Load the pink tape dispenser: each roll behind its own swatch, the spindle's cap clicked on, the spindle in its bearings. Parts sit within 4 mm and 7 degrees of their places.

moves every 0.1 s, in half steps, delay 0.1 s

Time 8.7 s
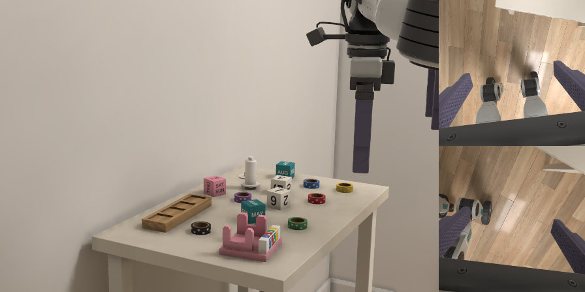C514 R605570591500600500521500598128e669525624 L554573523500600500521500598128e559514449

hold
B504500499
B513500497
B526500494
B538500491
B548499489
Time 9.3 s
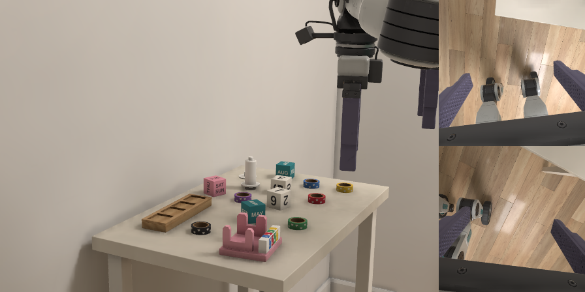C514 R599570593500600500522500598128e665525625 L547573526500600500522500598128e553514451

B556499487
B561499486
B563500486
B562499486
B558499486
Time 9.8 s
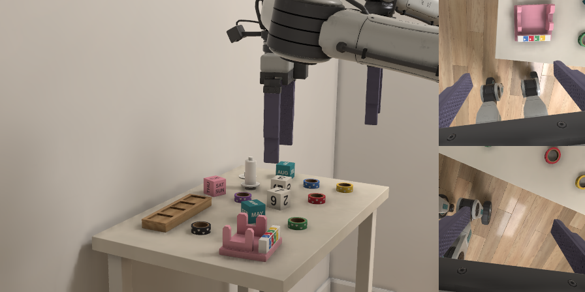C514 R573570604500600500527500596128e641525632 L518574539500600500527500596128e521514463

B552499487
B544500490
B534500492
B521500495
B509500498
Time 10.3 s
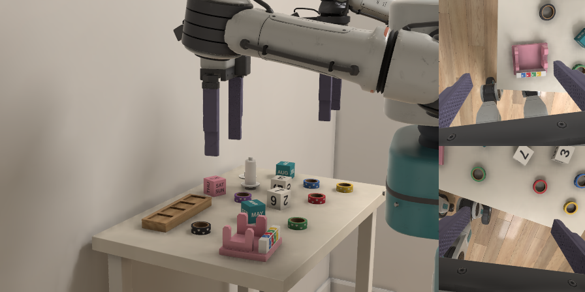C514 R555570612500600500531500595128e622525639 L497574550501600500531500595128e494514475

hold
hold
hold
hold
hold
hold
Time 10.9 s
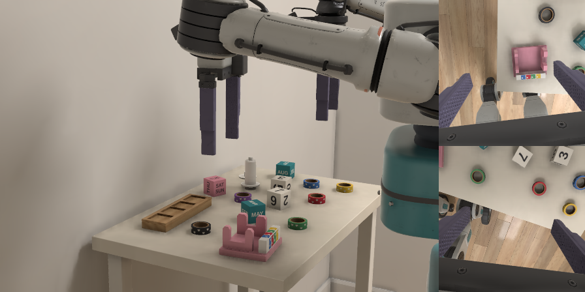C514 R553570613500600500531500595128e620525639 L495574551500600500531500595128e492514476

R499510514500506500460 L495500476
R500524533500512500460 L491500451
R501540553500518500460 L487500428
R502552571500526500500 L484500411
R502558581500530500460 L482500407
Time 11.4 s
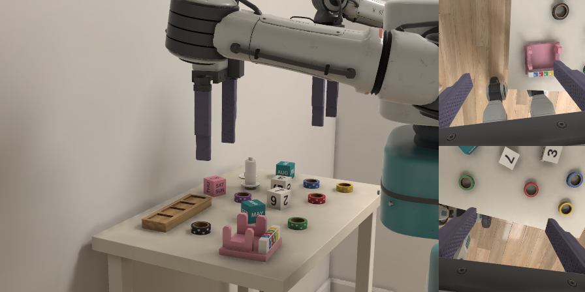C514 R553577622500600500541500591099e623529639 L493573539500600500531500595128e489515467

R501560583502530501472 L483500412e492500414
R501560583503530500500 L489500434
R502560584503530500500 L493500462
R499560584502530501500 L496500485
R501560583502530501500
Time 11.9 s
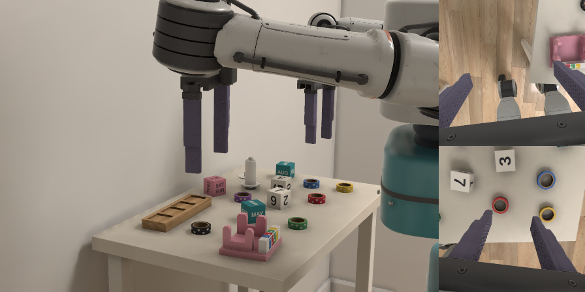C514 R554593644501600499566500575061e628532637 L490573521500600500531500595128e487515447

R499560582502530501500 L500500500
R500562577502530501500
R499572562502530501500
R499578542503528500500
R499572522503520500500
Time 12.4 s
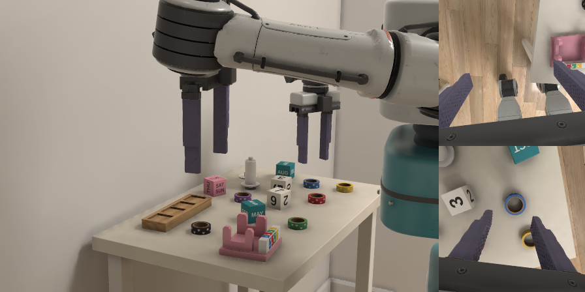C514 R554609663500600499583500556061e624530638 L490573521500600500531500595128e487515447

R498558506502512501500
R498534499
R498510499502502501500
hold
hold
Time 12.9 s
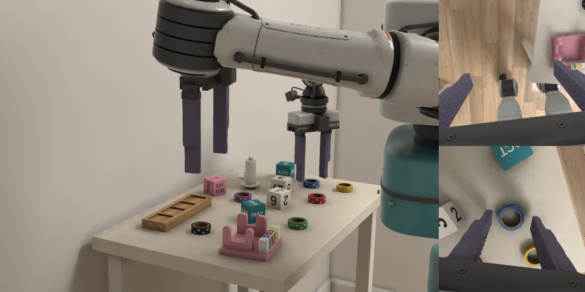C514 R554622665500600500588500547061e619529640 L490573521500600500531500595128e487515447

R499516502
R499530502500500500476
R500522500
R498508499
hold
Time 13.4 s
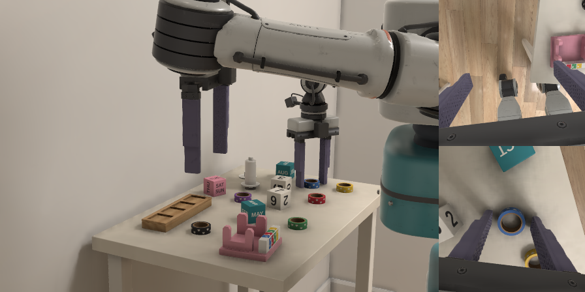C514 R554626666500600500588500547051e617529640 L490573521500600500531500595128e487515447

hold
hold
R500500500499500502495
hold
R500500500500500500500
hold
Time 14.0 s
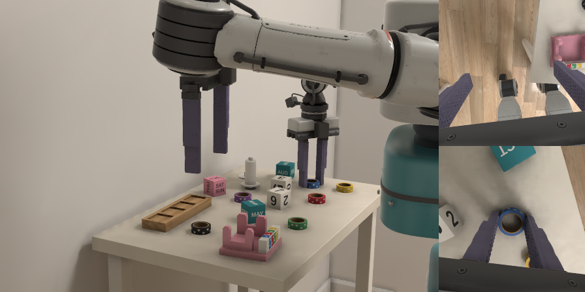C514 R553626665500600500588500547041e618529640 L490573521500600500531500595128e487515447

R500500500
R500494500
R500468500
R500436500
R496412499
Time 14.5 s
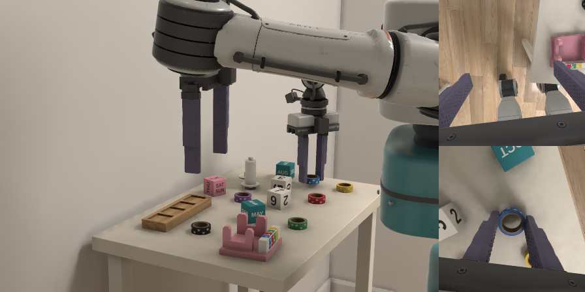C514 R553621665500600500588500547041e619529640 L490573521500600500531500595128e487515447

R484404498
R454420495
R423444490
R403474490
R394498488
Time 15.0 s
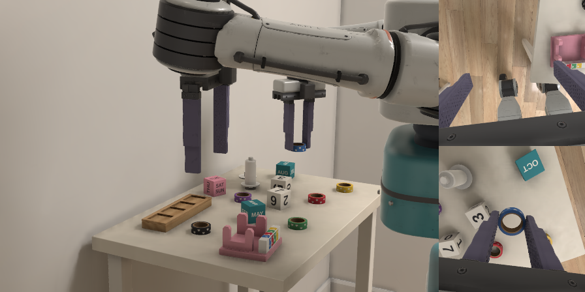C514 R541601664500600500588500547041e615526640 L490573521500600500531500595128e487515447

R392508487
R398508489
R422506491
R449504495
R478502499
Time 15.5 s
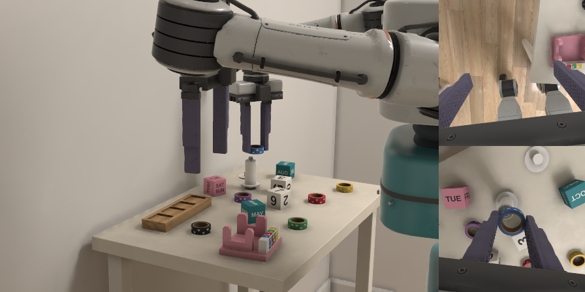C514 R516603661501600500588500547041e588521640 L489574521500600500531500595128e487515447

hold
hold
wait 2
R500500500
R500506500
R498518499
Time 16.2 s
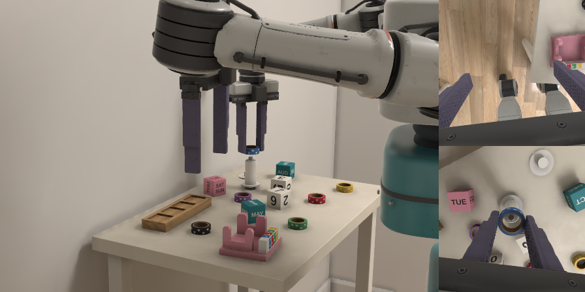C514 R514603661500600500588500547041e585521640 L490573521500600500531500595128e487515447

R498528499
R498528499
R500530500
R499538502
R502546501
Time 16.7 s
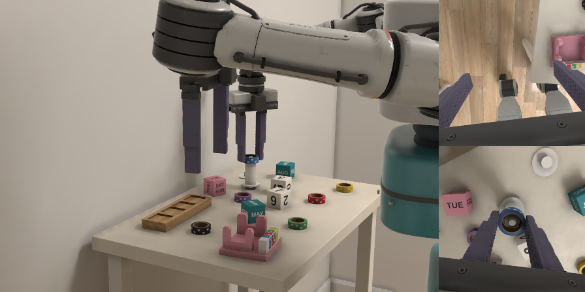C514 R514610660500600500588500547041e584524640 L490573521500600500531500595128e487515447

R500548500
R500544500
R500536500
R500522500500500500519
R500508500
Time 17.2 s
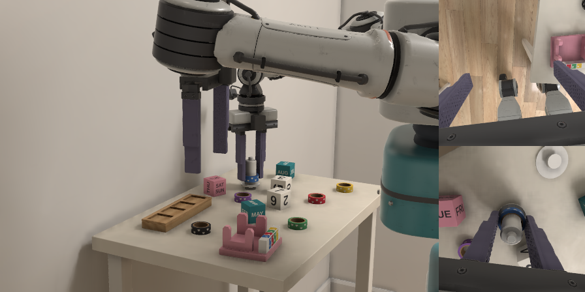C514 R514622661500600500588500547041e581528639 L490573521500600500531500595128e487515447

R500502500
hold
hold
hold
hold
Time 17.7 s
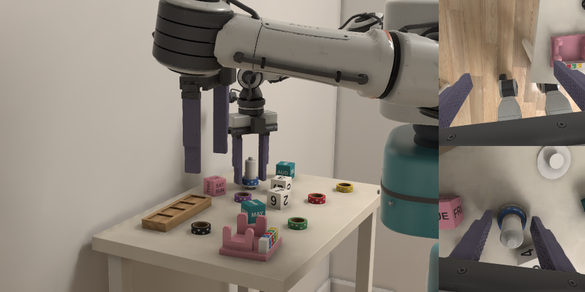C514 R514623661500600500588500547060e581529639 L490573521500600500531500595128e487515447

hold
R500472500500502500500
R500442500500504500500
R501418498500506500500
R506412495500506500500
R530432480500506500500
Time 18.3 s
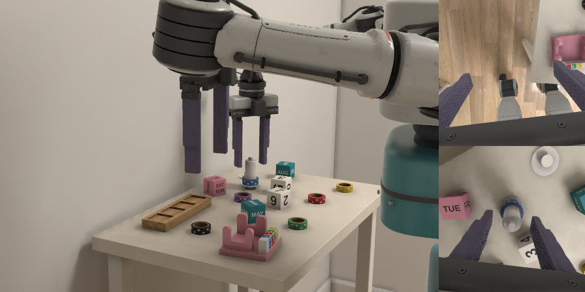C514 R514609660500600500590500544060e584525640 L490573521500600500531500595128e487515447

R556462462500508500500
R573490449500508500500
R579510444498506499500
R582518444498506499500
R582520444498506499500
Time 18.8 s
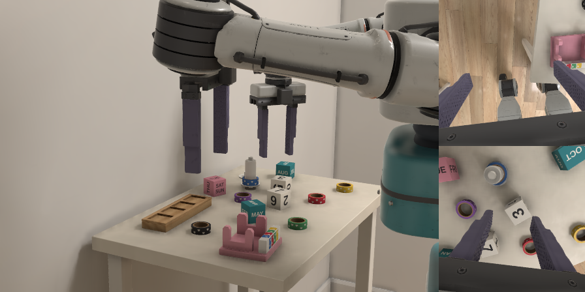C514 R531603649499600501592500538060e603524642 L490573521500600500531500595128e487515447

R580522443498506499500
R577526447498506499500
R562544457498506499500
R544562468498506499500
R522564484498504499500
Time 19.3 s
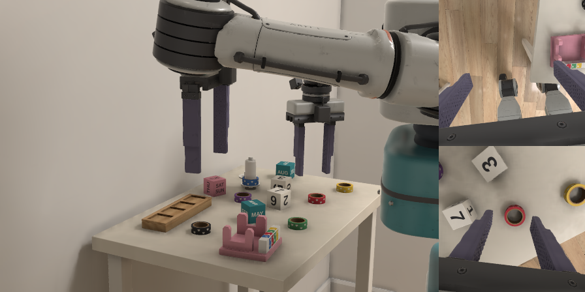C514 R551612635499600500595500532060e624530638 L490573521500600500531500595128e487515447

R508556496
R500532500
R500510500
hold
hold
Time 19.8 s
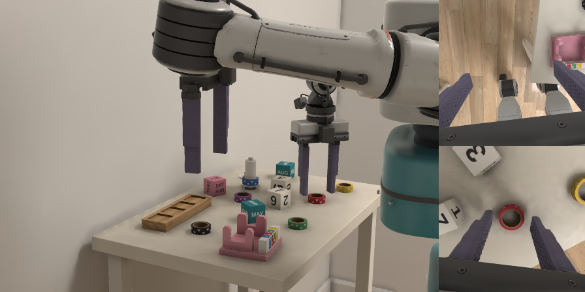C514 R553622634500600500595500531060e624530638 L490573521500600500531500595128e487515447

R497516500
R497530500500502500477
R498524499
hold
R500502500
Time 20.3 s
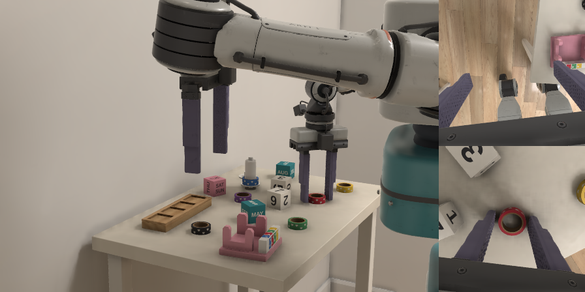C514 R552626634500600500595500530042e622530639 L490573521500600500531500595128e487515447

hold
hold
R502500501500500500495
hold
R500500500
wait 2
R500470500
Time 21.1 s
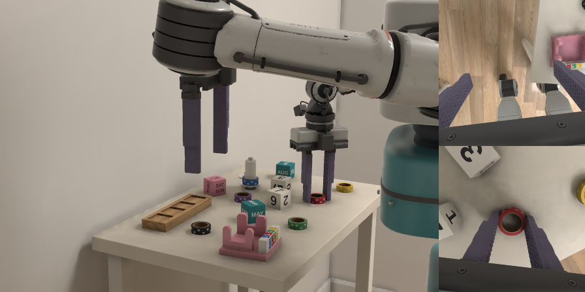C514 R553626634500600500595500530041e622530639 L490573521500600500531500595128e487515447

R499438502
R496416502e519504492
R487408508e505502496
R466418522 L500500500
R443438540
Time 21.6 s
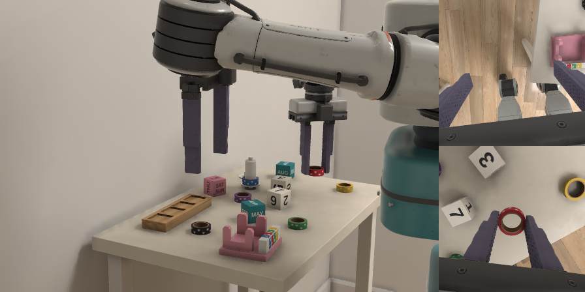C514 R550607636499600500595501530041e626530638 L490573521500600500531500595128e487516447

R427468551
R418492556e415472517 Le500502500
R416504559e410470510
R415504561
R419508559
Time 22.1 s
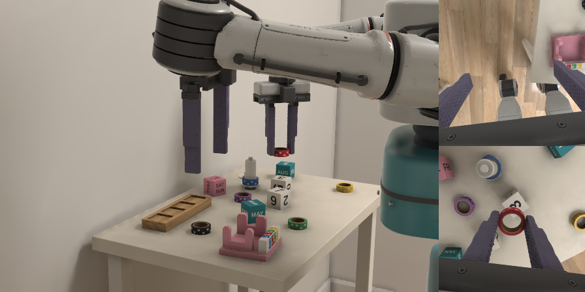C514 R530602650501600499595500530041e606524641 L490574521500600500531500595128e487516447

R422508554
R443506540
R468504523
R487502510
R496500505
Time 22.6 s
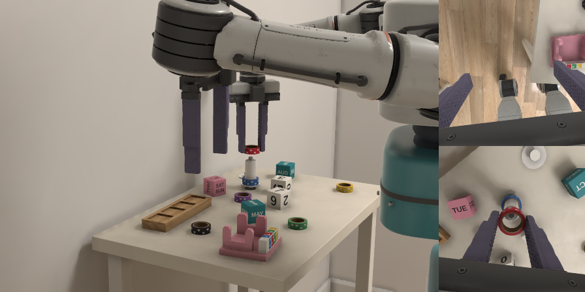C514 R514603660500600500595500530041e586522640 L490573521500600500531500595128e487516447

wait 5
R503500500
hold
R500500500
hold
hold
R500514500
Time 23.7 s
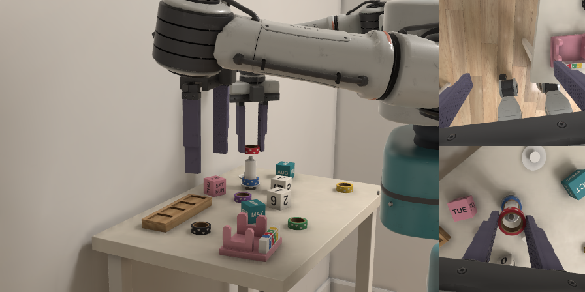C514 R514603660500600500595500530041e586522640 L490573521500600500531500595128e487516447

R500528500
R500532500
R498530499
R501540498
R500548500
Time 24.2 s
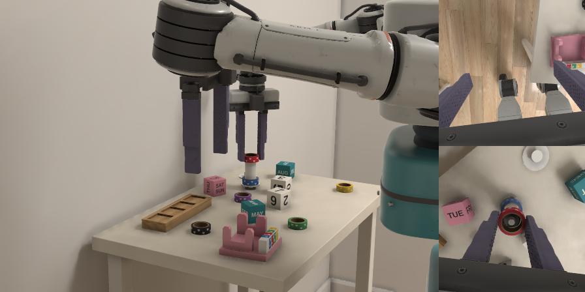C514 R514609660500600500595500530041e584524640 L490573521500600500531500595128e487516447

R500544500
R500534500500500500519
R500518500
R500506500
hold
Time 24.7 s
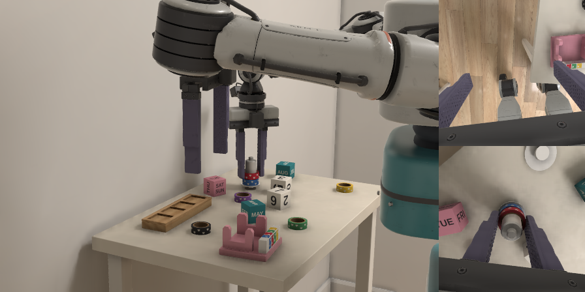C514 R514619660500600500595500530042e582528640 L490573521500600500531500595128e487516447

hold
hold
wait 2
R500466500
R501432498e516470502
R506414482
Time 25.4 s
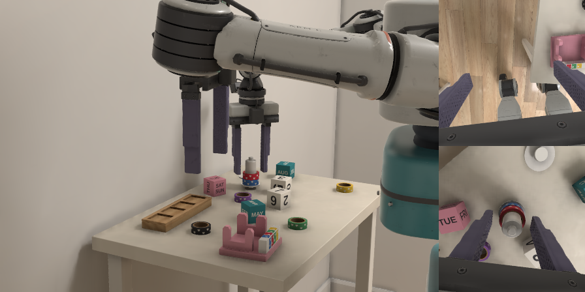C514 R514614660500600500595500530060e583527640 L490574521500600500531500595128e487516447

R513418462
R520454433
R529492407
R533512395
R533514392
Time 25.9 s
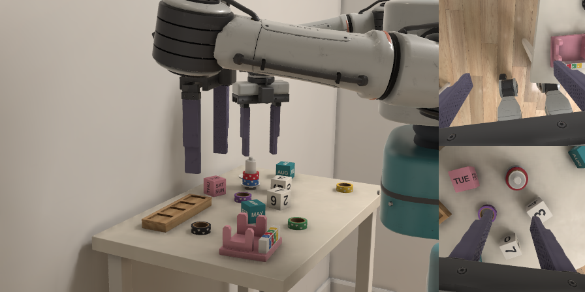C514 R520602644500600500595500530060e593522641 L490574521500600500531500595128e487516447

R533514392
R533516392e510496500
R533516392e500496500
R533512395
R533514395
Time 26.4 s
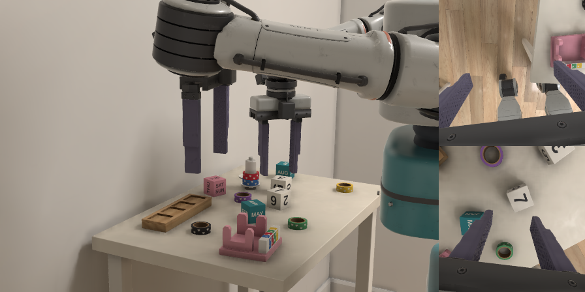C514 R529605614500600501595500530060e598522641 L490573521500600500531500595128e487516447

R531518396
R527536410
R523554430
R513564460e464516495
R504562488e475512496
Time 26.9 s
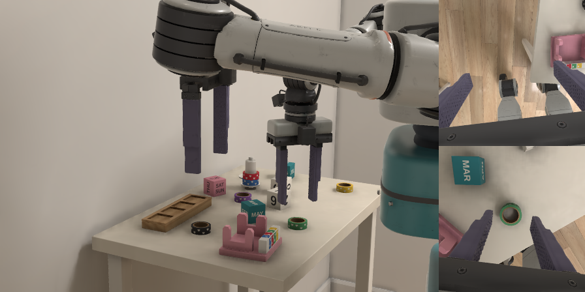C514 R536615591500600500595500531060e589524641 L490574521500600500531500595128e487516447

R500538500e490512497
Re498504499 Le501494498
R500500500
hold
R499504502
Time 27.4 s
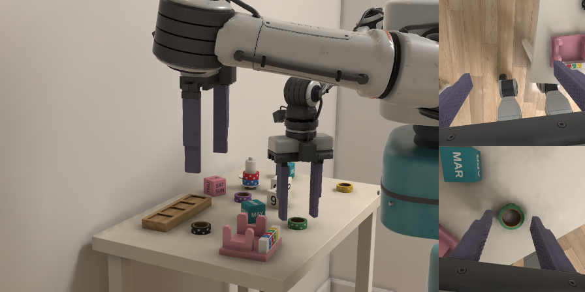C514 R537622590500600500595500530060e585526640 L490573521500600500531500595128e487515447

R499516502
R500528500
R500522500
hold
hold
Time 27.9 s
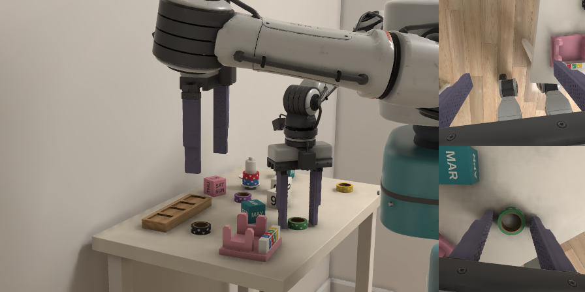C514 R536626590500600500595500530060e584528640 L490574521500600500531500595128e487515447

R500500500500500500477
hold
hold
hold
hold
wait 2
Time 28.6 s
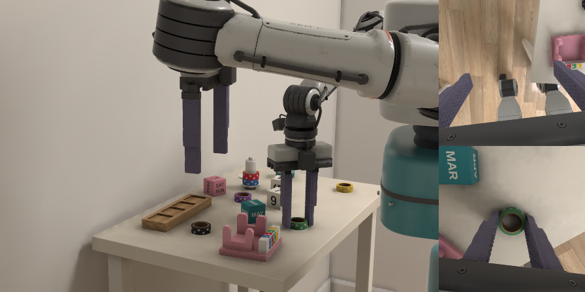C514 R536626590500600500595500530041e584528640 L490573521500600500531500595128e487515447

R500500500500500500495
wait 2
R500468500
R499432502
R496408509
R493402522
R485420551
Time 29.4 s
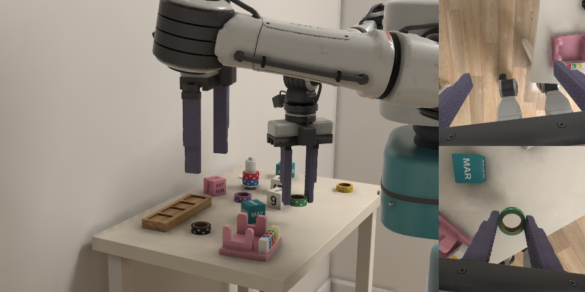C514 R536611592500600500595501530041e589524641 L490573521500600500531500595128e487515447

R475446581
R469474599e529496502
R468494606e522496501
R467504608
R467506608
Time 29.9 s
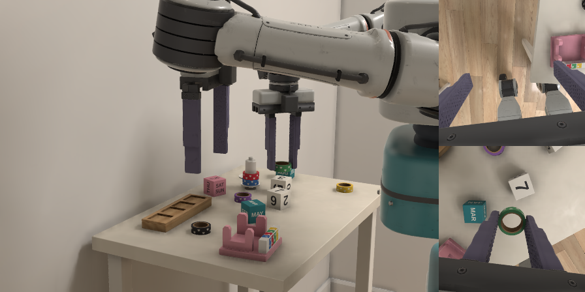C514 R529601613500600499595500530041e598521641 L490573521500600500531500595128e487515447

R468506606
R467504608
R465504606
R467506605
R469506594
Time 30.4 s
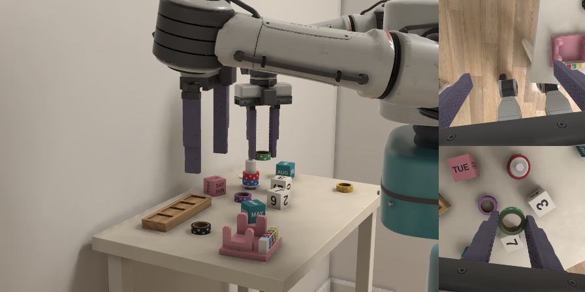C514 R520602642500600499595500530041e594522641 L490573521500600500531500595128e487515447

R475504581e462496494
R483502552
R488500529
R496502512
hold
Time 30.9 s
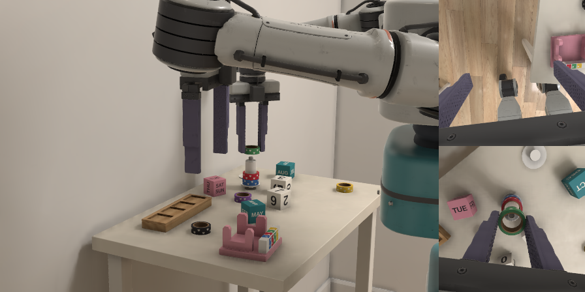C514 R514603660500600499595500530041e586522640 L490573521500600500531500595128e487515447

hold
hold
R500516500
R500532500
R500538500
R498536499
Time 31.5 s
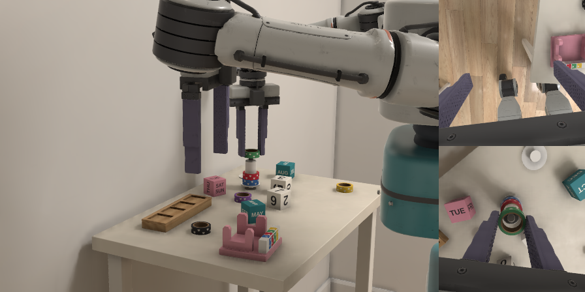C514 R515606660500600500595500530041e585523640 L490573521500600500531500595128e487515447

R498538499
R500536500502500501519
R500522500
R500506500500500500500
R500500500
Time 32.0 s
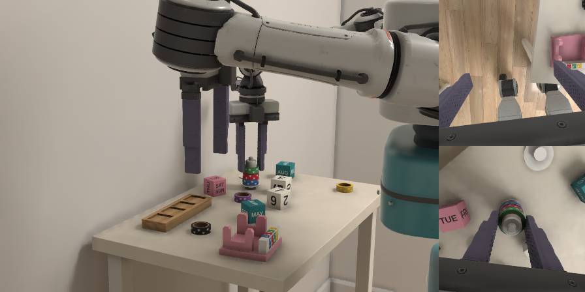C514 R514615660500600500595500530048e584526640 L490574521500600500531500595128e487515447

hold
hold
R500468500
R504436501
R527430498
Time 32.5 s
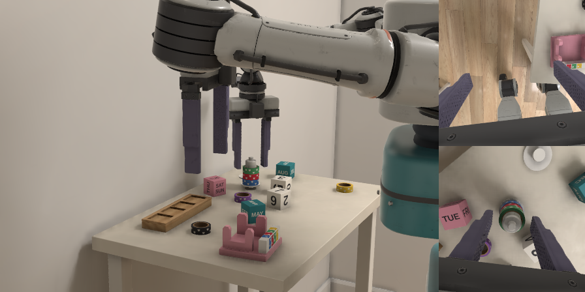C514 R514611660500600500595500530060e584525640 L490574521500600500531500595128e487515447

R556444495
R581472495
R596502495
R605516493
R603516492
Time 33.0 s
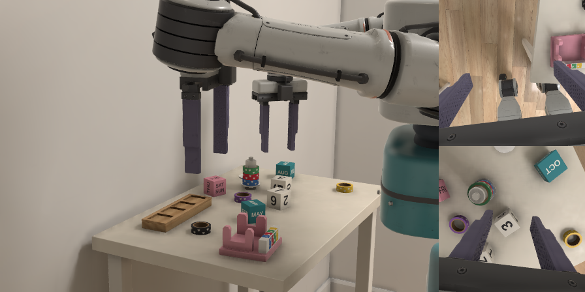C514 R531602659500600501595500531060e604524642 L490574521500600500531500595128e487515447

R603516492
R605516493
R605516493e592536464
R600520493
R582540494
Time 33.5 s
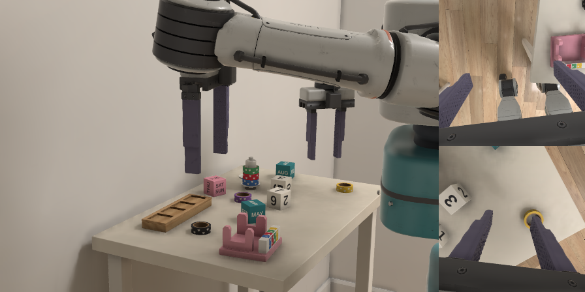C514 R563607657499600500595500530060e632532635 L490574521500600500531500595128e487515447

R562560497
R534566498
R511558498e497506500
R500534500e492506504
Re496502502
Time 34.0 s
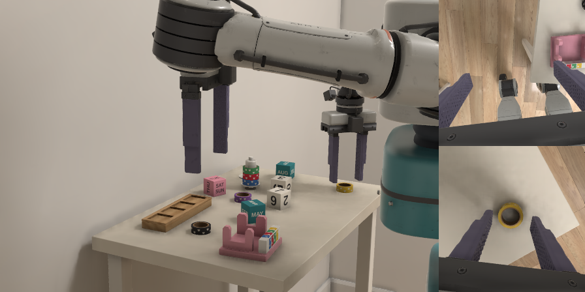C514 R574622657500600500595500531060e642536630 L490573521500600500531500595128e487515447

hold
hold
R499516502
R499532502500500500477
R500524500
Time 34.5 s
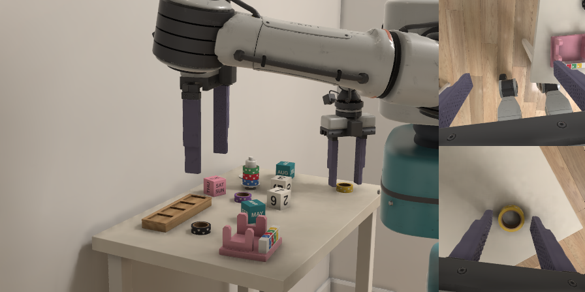C514 R574624657500600500595500530060e641536630 L490573521500600500531500595128e487515447

R498508499
hold
R500500500
hold
hold
R500500500500500500496
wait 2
R500468500
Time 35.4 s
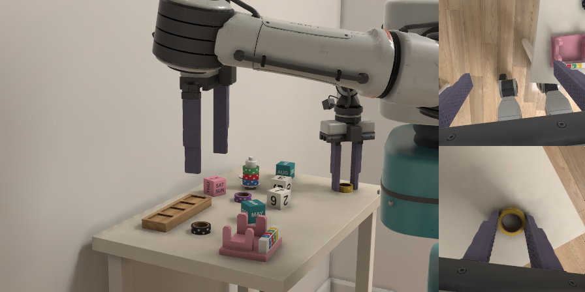C514 R573626657500600500595500530040e640535631 L490573521500600500531500595128e487515447

R500436500
R493414500
R480406500e495502504
R453418503e463492522
R425440504e438480536
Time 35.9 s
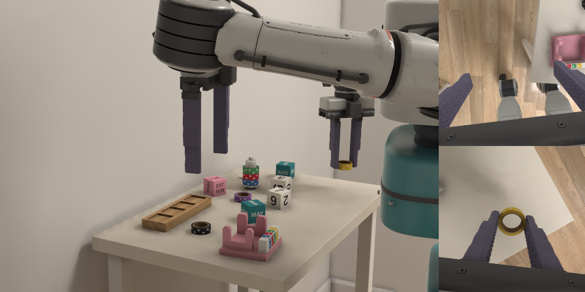C514 R571609657500600501595500531040e642536630 L490574521500600500531500595128e487515447

R405468507
R397492508
R394504508
R395506507
R395504507
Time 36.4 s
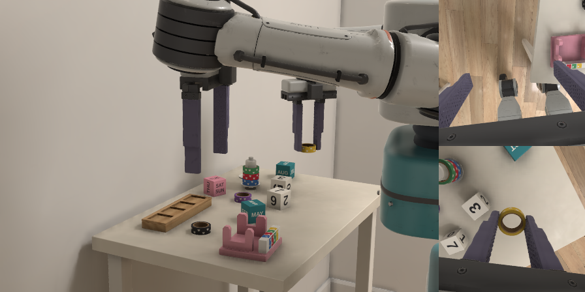C514 R546601659501600500595499531040e618528640 L490573521500600500531500595128e487515447

R395504507e395476507
R400504507e398480499
R410504507e409484492
R439504505e439494492
R468502503
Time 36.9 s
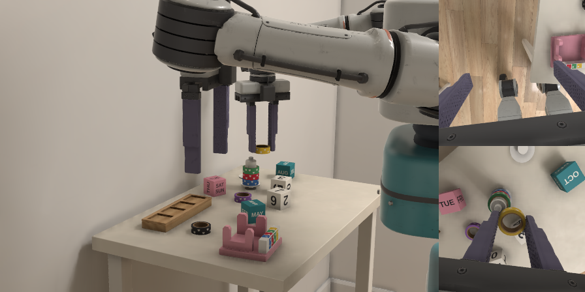C514 R519603660501600499595499531040e590522641 L490574521500600500531500595128e487515447

R489500502
hold
R500500500
R500500500
R500502500
R500512500
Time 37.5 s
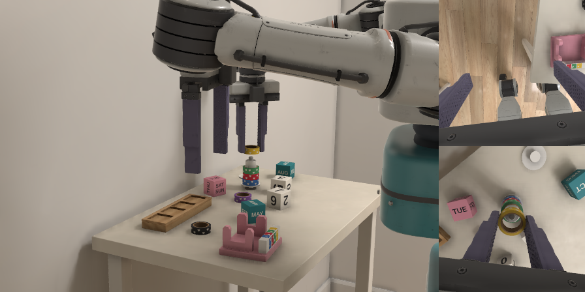C514 R514603660500600500595500531040e586522640 L490573521500600500531500595128e487515447

R500524500
R502530501
R499526502
R500524500
R500522500500500500520
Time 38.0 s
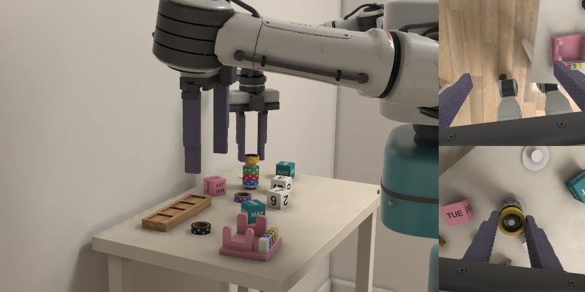C514 R514609660500600500595500530040e584524640 L490573521500600500531500595128e487515447

R500514500
hold
hold
hold
hold
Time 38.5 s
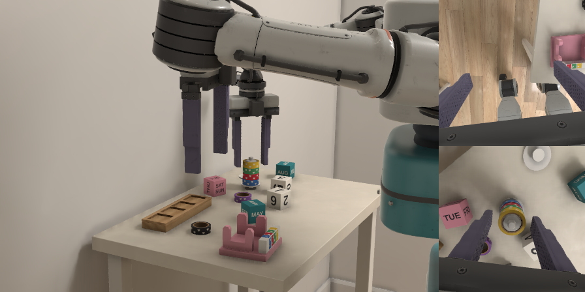C514 R514612660500600500595500530060e584525640 L490573521500600500531500595128e487515447

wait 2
R500470503503500502494
R500446510506500502500
R500460537509500502500
R499490569509500502500
R497516588508500503500
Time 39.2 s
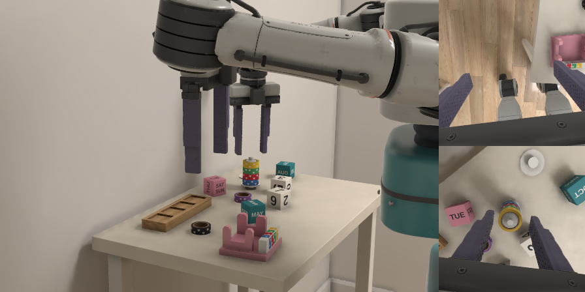C514 R514604664499600504595500530054e586523640 L490573521500600500531500595128e487515447

R497534588509500504500
R499550579510500503500
R499560564509498502500
R499560539508498503500
R498552513506500502500
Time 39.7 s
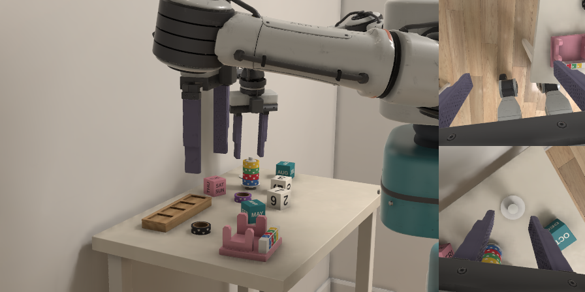C514 R514614686497599511595500531054e577529638 L490573521500600500531500595128e487515447

R499530502
hold
R500502500
hold
R500504500500500500482
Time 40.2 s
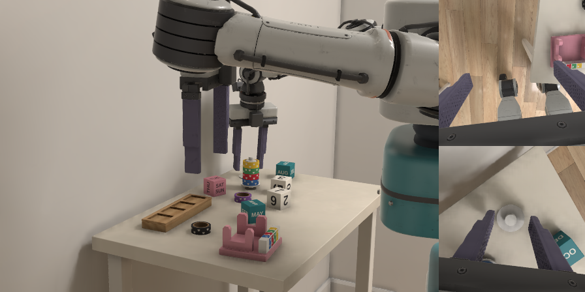C514 R514621687496599514595500531054e576532637 L490573521500600500531500595128e487515447

R498516499
R498526499
R498520499
hold
hold
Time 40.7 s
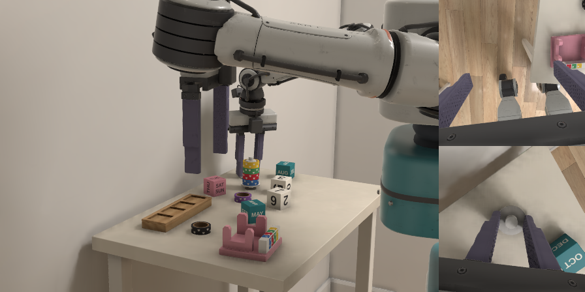C514 R513626687496599513595500531036e574534637 L490574521500600500531500595128e487515447

R500500500500500500476
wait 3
R500500500500500500493
hold
hold
R500470500500494500500
R500436500500488500500e517464510
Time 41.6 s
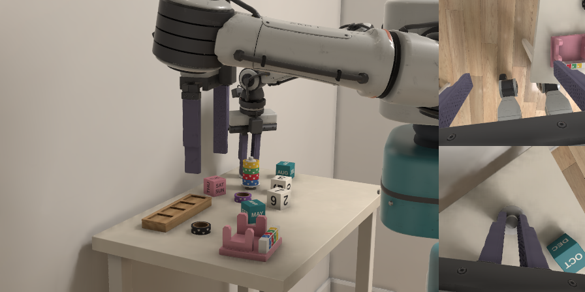C514 R513625687496599514595500531018e574534637 L490574521500600500531500595128e487515447

R500410500500484500500e523456510
R500402493498480499500e528456506
R500418463498476499500e541458508
R501444431498476499500
R503474410500476500500
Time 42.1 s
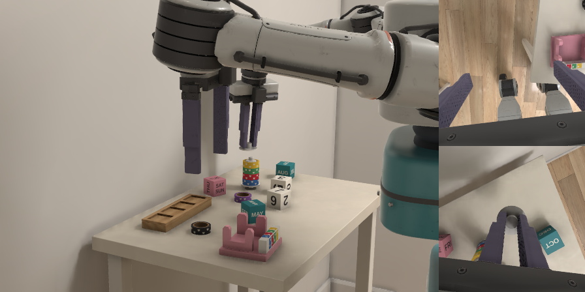C514 R513604684493599513589500546018e583524639 L490574521500600500531500595128e487515447

R504500401500478500500
R502510417498484499500
R501508441497490500500
R500506470
R500502490498498499500
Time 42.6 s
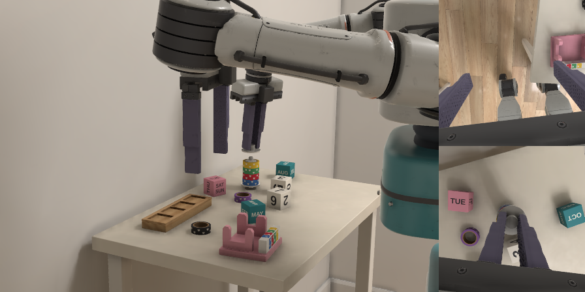C514 R514601662491599512579500561018e593522641 L490574521500600500531500595128e487515447

hold
hold
R499512502
R499520502
R500520500
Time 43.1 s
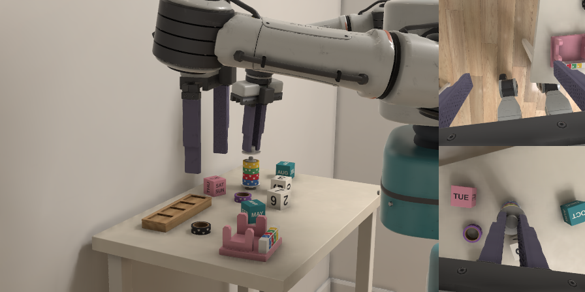C514 R514603661492599511579500562018e593522641 L490573521500600500531500595128e487515447

R500516500
R500516500
R500518500
R500520500
R502528501
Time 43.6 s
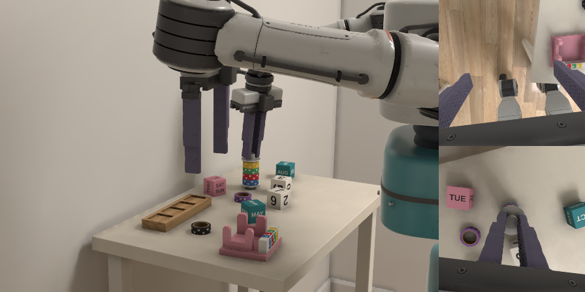C514 R514606661491599511579500562018e592523641 L490573521500600500531500595128e487515447

R503528500
R504524501
hold
hold
R503502500
R503482500
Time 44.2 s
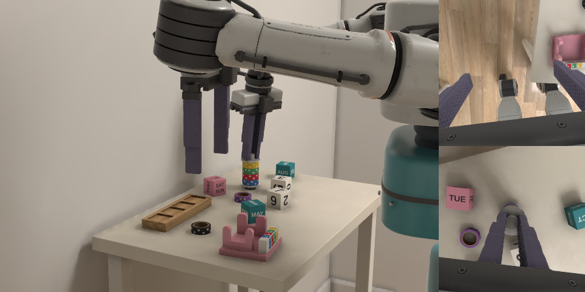C514 R514607661491599512579500562018e592524641 L490573521500600500531500595128e487515447

R502478501
hold
hold
hold
hold
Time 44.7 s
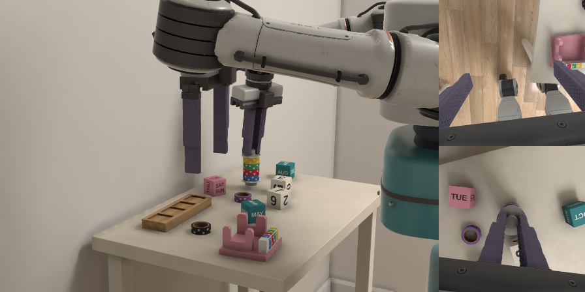C514 R514604661492599511579500562018e593523641 L490573521500600500531500595128e487515447

hold
R500510500
R500518500500500500540
R500514500500500500540
R500504500500500500540
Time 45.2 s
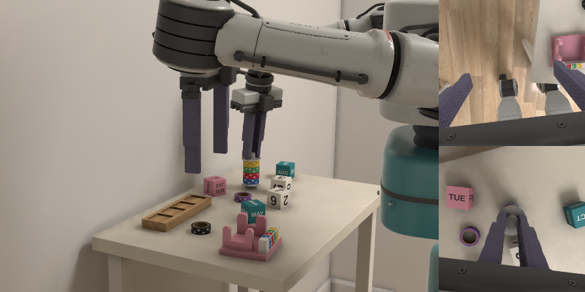C514 R514607661492599511579500562018e592524641 L490573521500600500531500595128e487515447

R500500500500500500540
R500500500500500500530
hold
hold
hold
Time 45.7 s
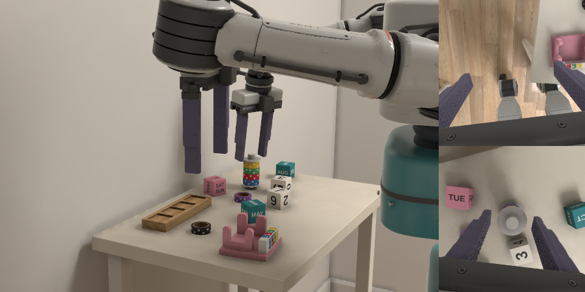C514 R514607661492599511579500562064e592524641 L490573521500600500531500595128e487515447

R500502500502500501500
R500508500508494509500
R500516503515488516500
R500520503519486522500
R499520502520486523500
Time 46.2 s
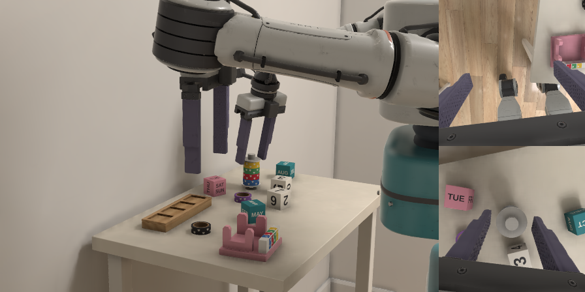C514 R514609661483597518575501566064e597525642 L490573521500600500531500595128e487515447

R497518500519484522500
R497518500519484522500
R496520502520484523500
R496518502520484523500
R496518502519484522500
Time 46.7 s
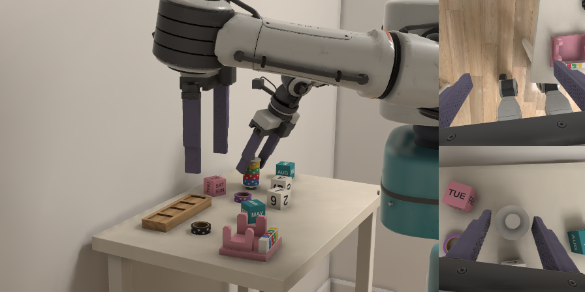C514 R513615661459586531564502577064e609529641 L490573521500600500531500595128e487515447

R496516502519484522500
R496516502517486520500
R497514500515488516500
R498506499510492510500
R500500500
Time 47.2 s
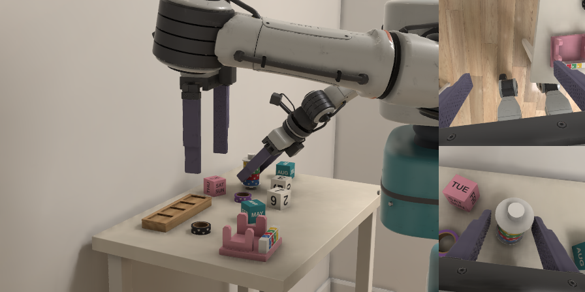C514 R512619662441572537553500585064e616531640 L490573521500600500531500595128e487515447

hold
hold
R499500502
hold
hold
R499500502
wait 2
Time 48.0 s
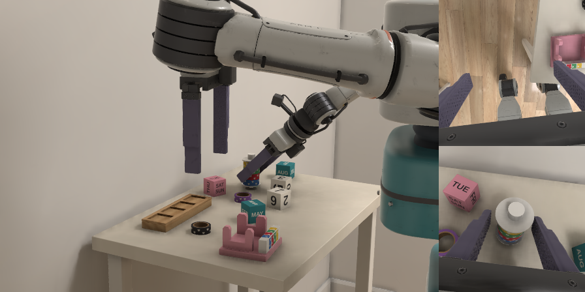C514 R512619662440571538553500585064e616531640 L490573521500600500531500595128e487515447

hold
R498500499500500500471
hold
R500500500
hold
hold
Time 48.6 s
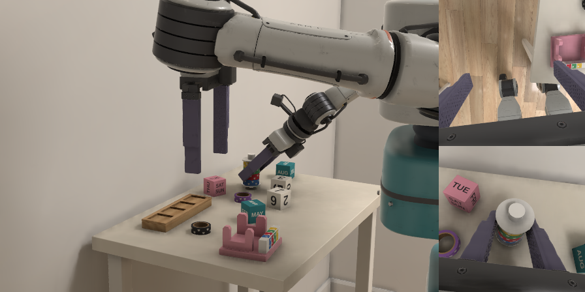C514 R512619662440571538553500585041e616531640 L490573521500600500531500595128e487515447

hold
hold
R500500500500500500493
R500500500500500500504
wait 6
R502478501496504499500
R503454500490508497500
R502444494482512494500
R502446487474518491500
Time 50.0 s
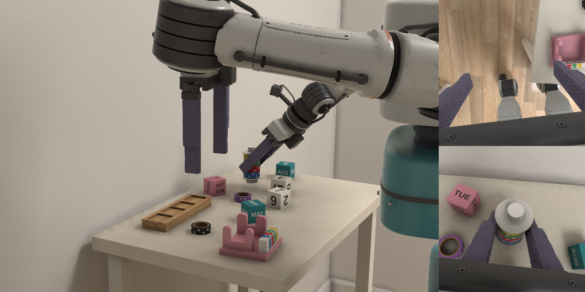C514 R512614662442573537555502583041e618530640 L490574521500600500531500595128e487515447

R501454476470520490500
R500464463469520492500
R499474452472518491500
R499484442472518491500
R497494433470520490500
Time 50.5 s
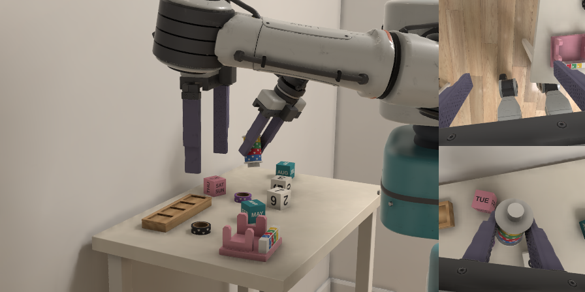C514 R513602652455586523571518568041e617529640 L490573521500600500531500595128e487515447

R497500428470520490500
R496502425472520491500
R495502424472520491500
R495504424470518490500
R496502425470518490500e467490500
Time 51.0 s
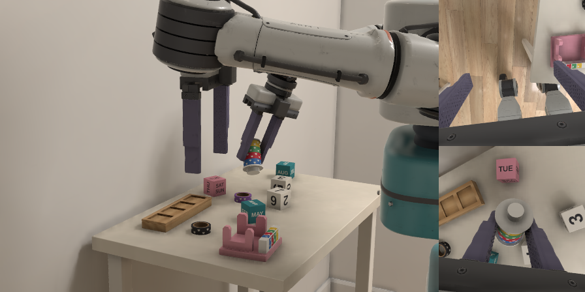C514 R512602632467594506584527546041e609527641 L490573521500600500531500595128e487515447

R496500425472520491500e470488500
R496500422472520491500
R495500424469518492500
R495498424469518492500
R493498422472520491500
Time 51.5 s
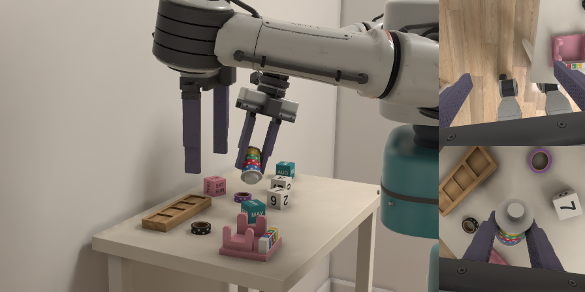C514 R511602611474595484593529522041e600526642 L490574521500600500531500595128e487515447

R493498422472520491500
R495498424470518490500
R495498424469518492500
R495498424470520493500e481500498 Le500502500
R493496422472520491500
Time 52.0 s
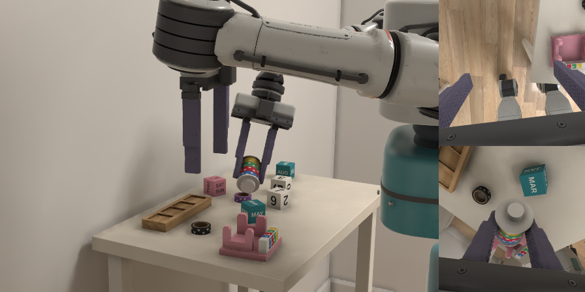C514 R509602589478590462597523496041e594527641 L490574521500600500531500595128e487515447

R492494424470520490500
R492496424470518490500
R493496425470518493500
R493498425470520493500
R494506428472518491500
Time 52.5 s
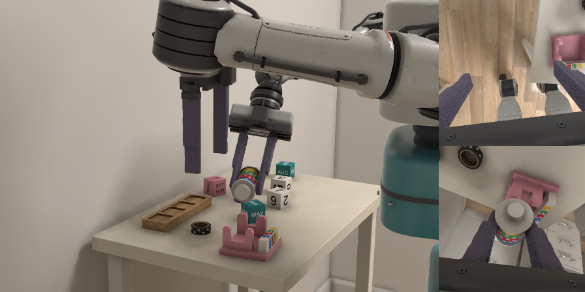C514 R507601568477579443596509474041e588529641 L490573521500600500531500595128e487515447

R492516437476516492500
R494530461485510496500
R499540484493504500500
R501528498
hold
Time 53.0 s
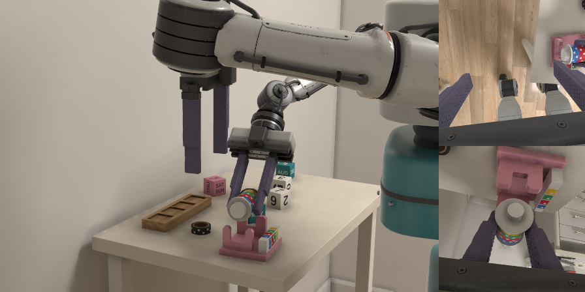C514 R506607557474571434593500464041e583535639 L490573521500600500531500595128e487515447

hold
hold
R500504500497500500500
R500508500
R500512500497502500500
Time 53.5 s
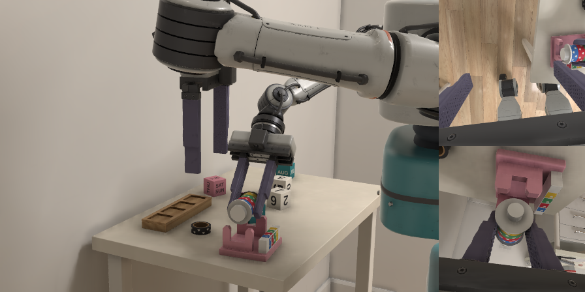C514 R506609557474570433593500464041e584535639 L490574521500600500531500595128e487515447

R500512500e500502500
R502510504e500498500
R501508506
R502510504503500500500
R502512501
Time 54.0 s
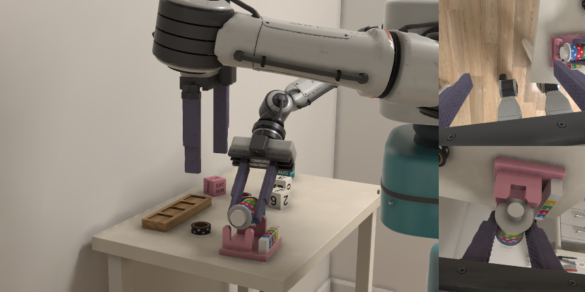C514 R506612558473569433593500463041e584536639 L490573521500600500531500595128e487515447

R500518500504500498500
R498524499504500498500
R498524499
R501520498
R500514500
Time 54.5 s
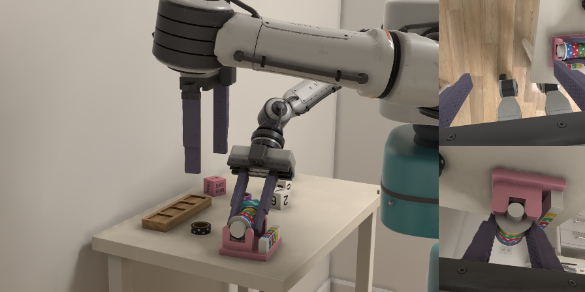C514 R506617557474571435593500463041e581538639 L490574521500600500531500595128e487515447

R500508500
hold
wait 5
R501500498
hold
hold
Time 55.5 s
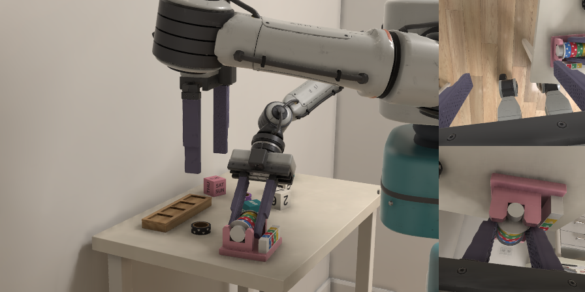C514 R506619557474571435593500463041e581539638 L490573521500600500531500595128e487515447

hold
R500500500500500500510
hold
hold
hold
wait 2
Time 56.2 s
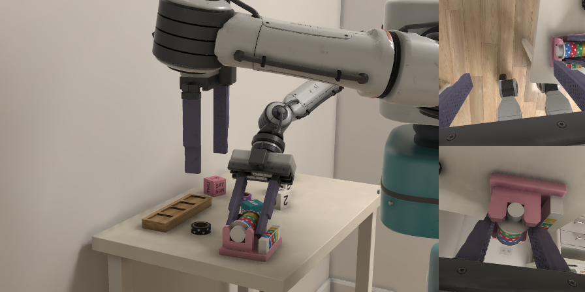C514 R506619557474571435593500463051e581539638 L490574521500600500531500595128e487515447

R502486501
R500462503
R503438510500500500529
R509422522
R511414528
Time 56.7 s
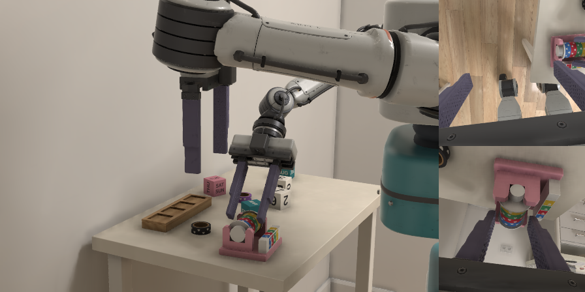C514 R507611558474571435593500463051e584535639 L490574521500600500531500595128e487515447

R512412531e538464509
R512426527e532470504
R508448519e523486502
R504472511
R502490504
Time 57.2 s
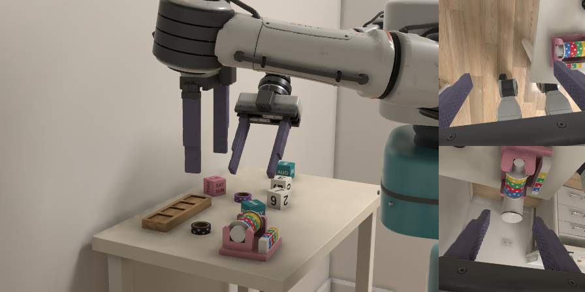C514 R510590566474571435593500463078e594528641 L490573521500600500531500595128e487515447

hold
hold
hold
hold
hold
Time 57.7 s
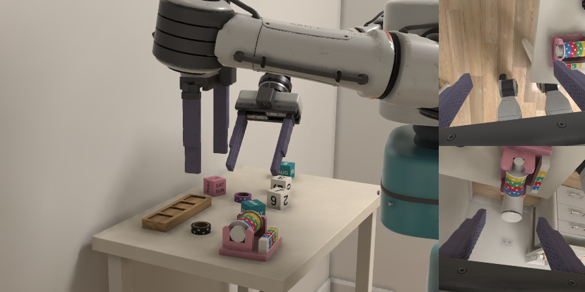C514 R510589566474571435593500463080e595528641 L490574521500600500531500595128e487515447

hold
hold
hold
hold
hold
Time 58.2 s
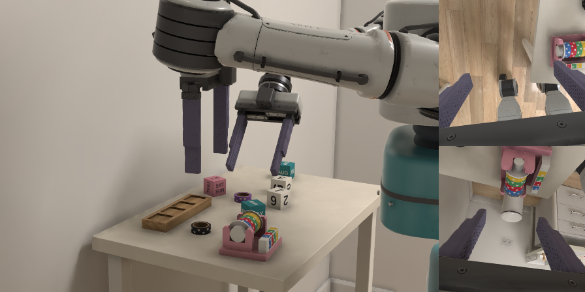C514 R510589566474571435593500463080e595528641 L490574521500600500531500595128e487515447

done
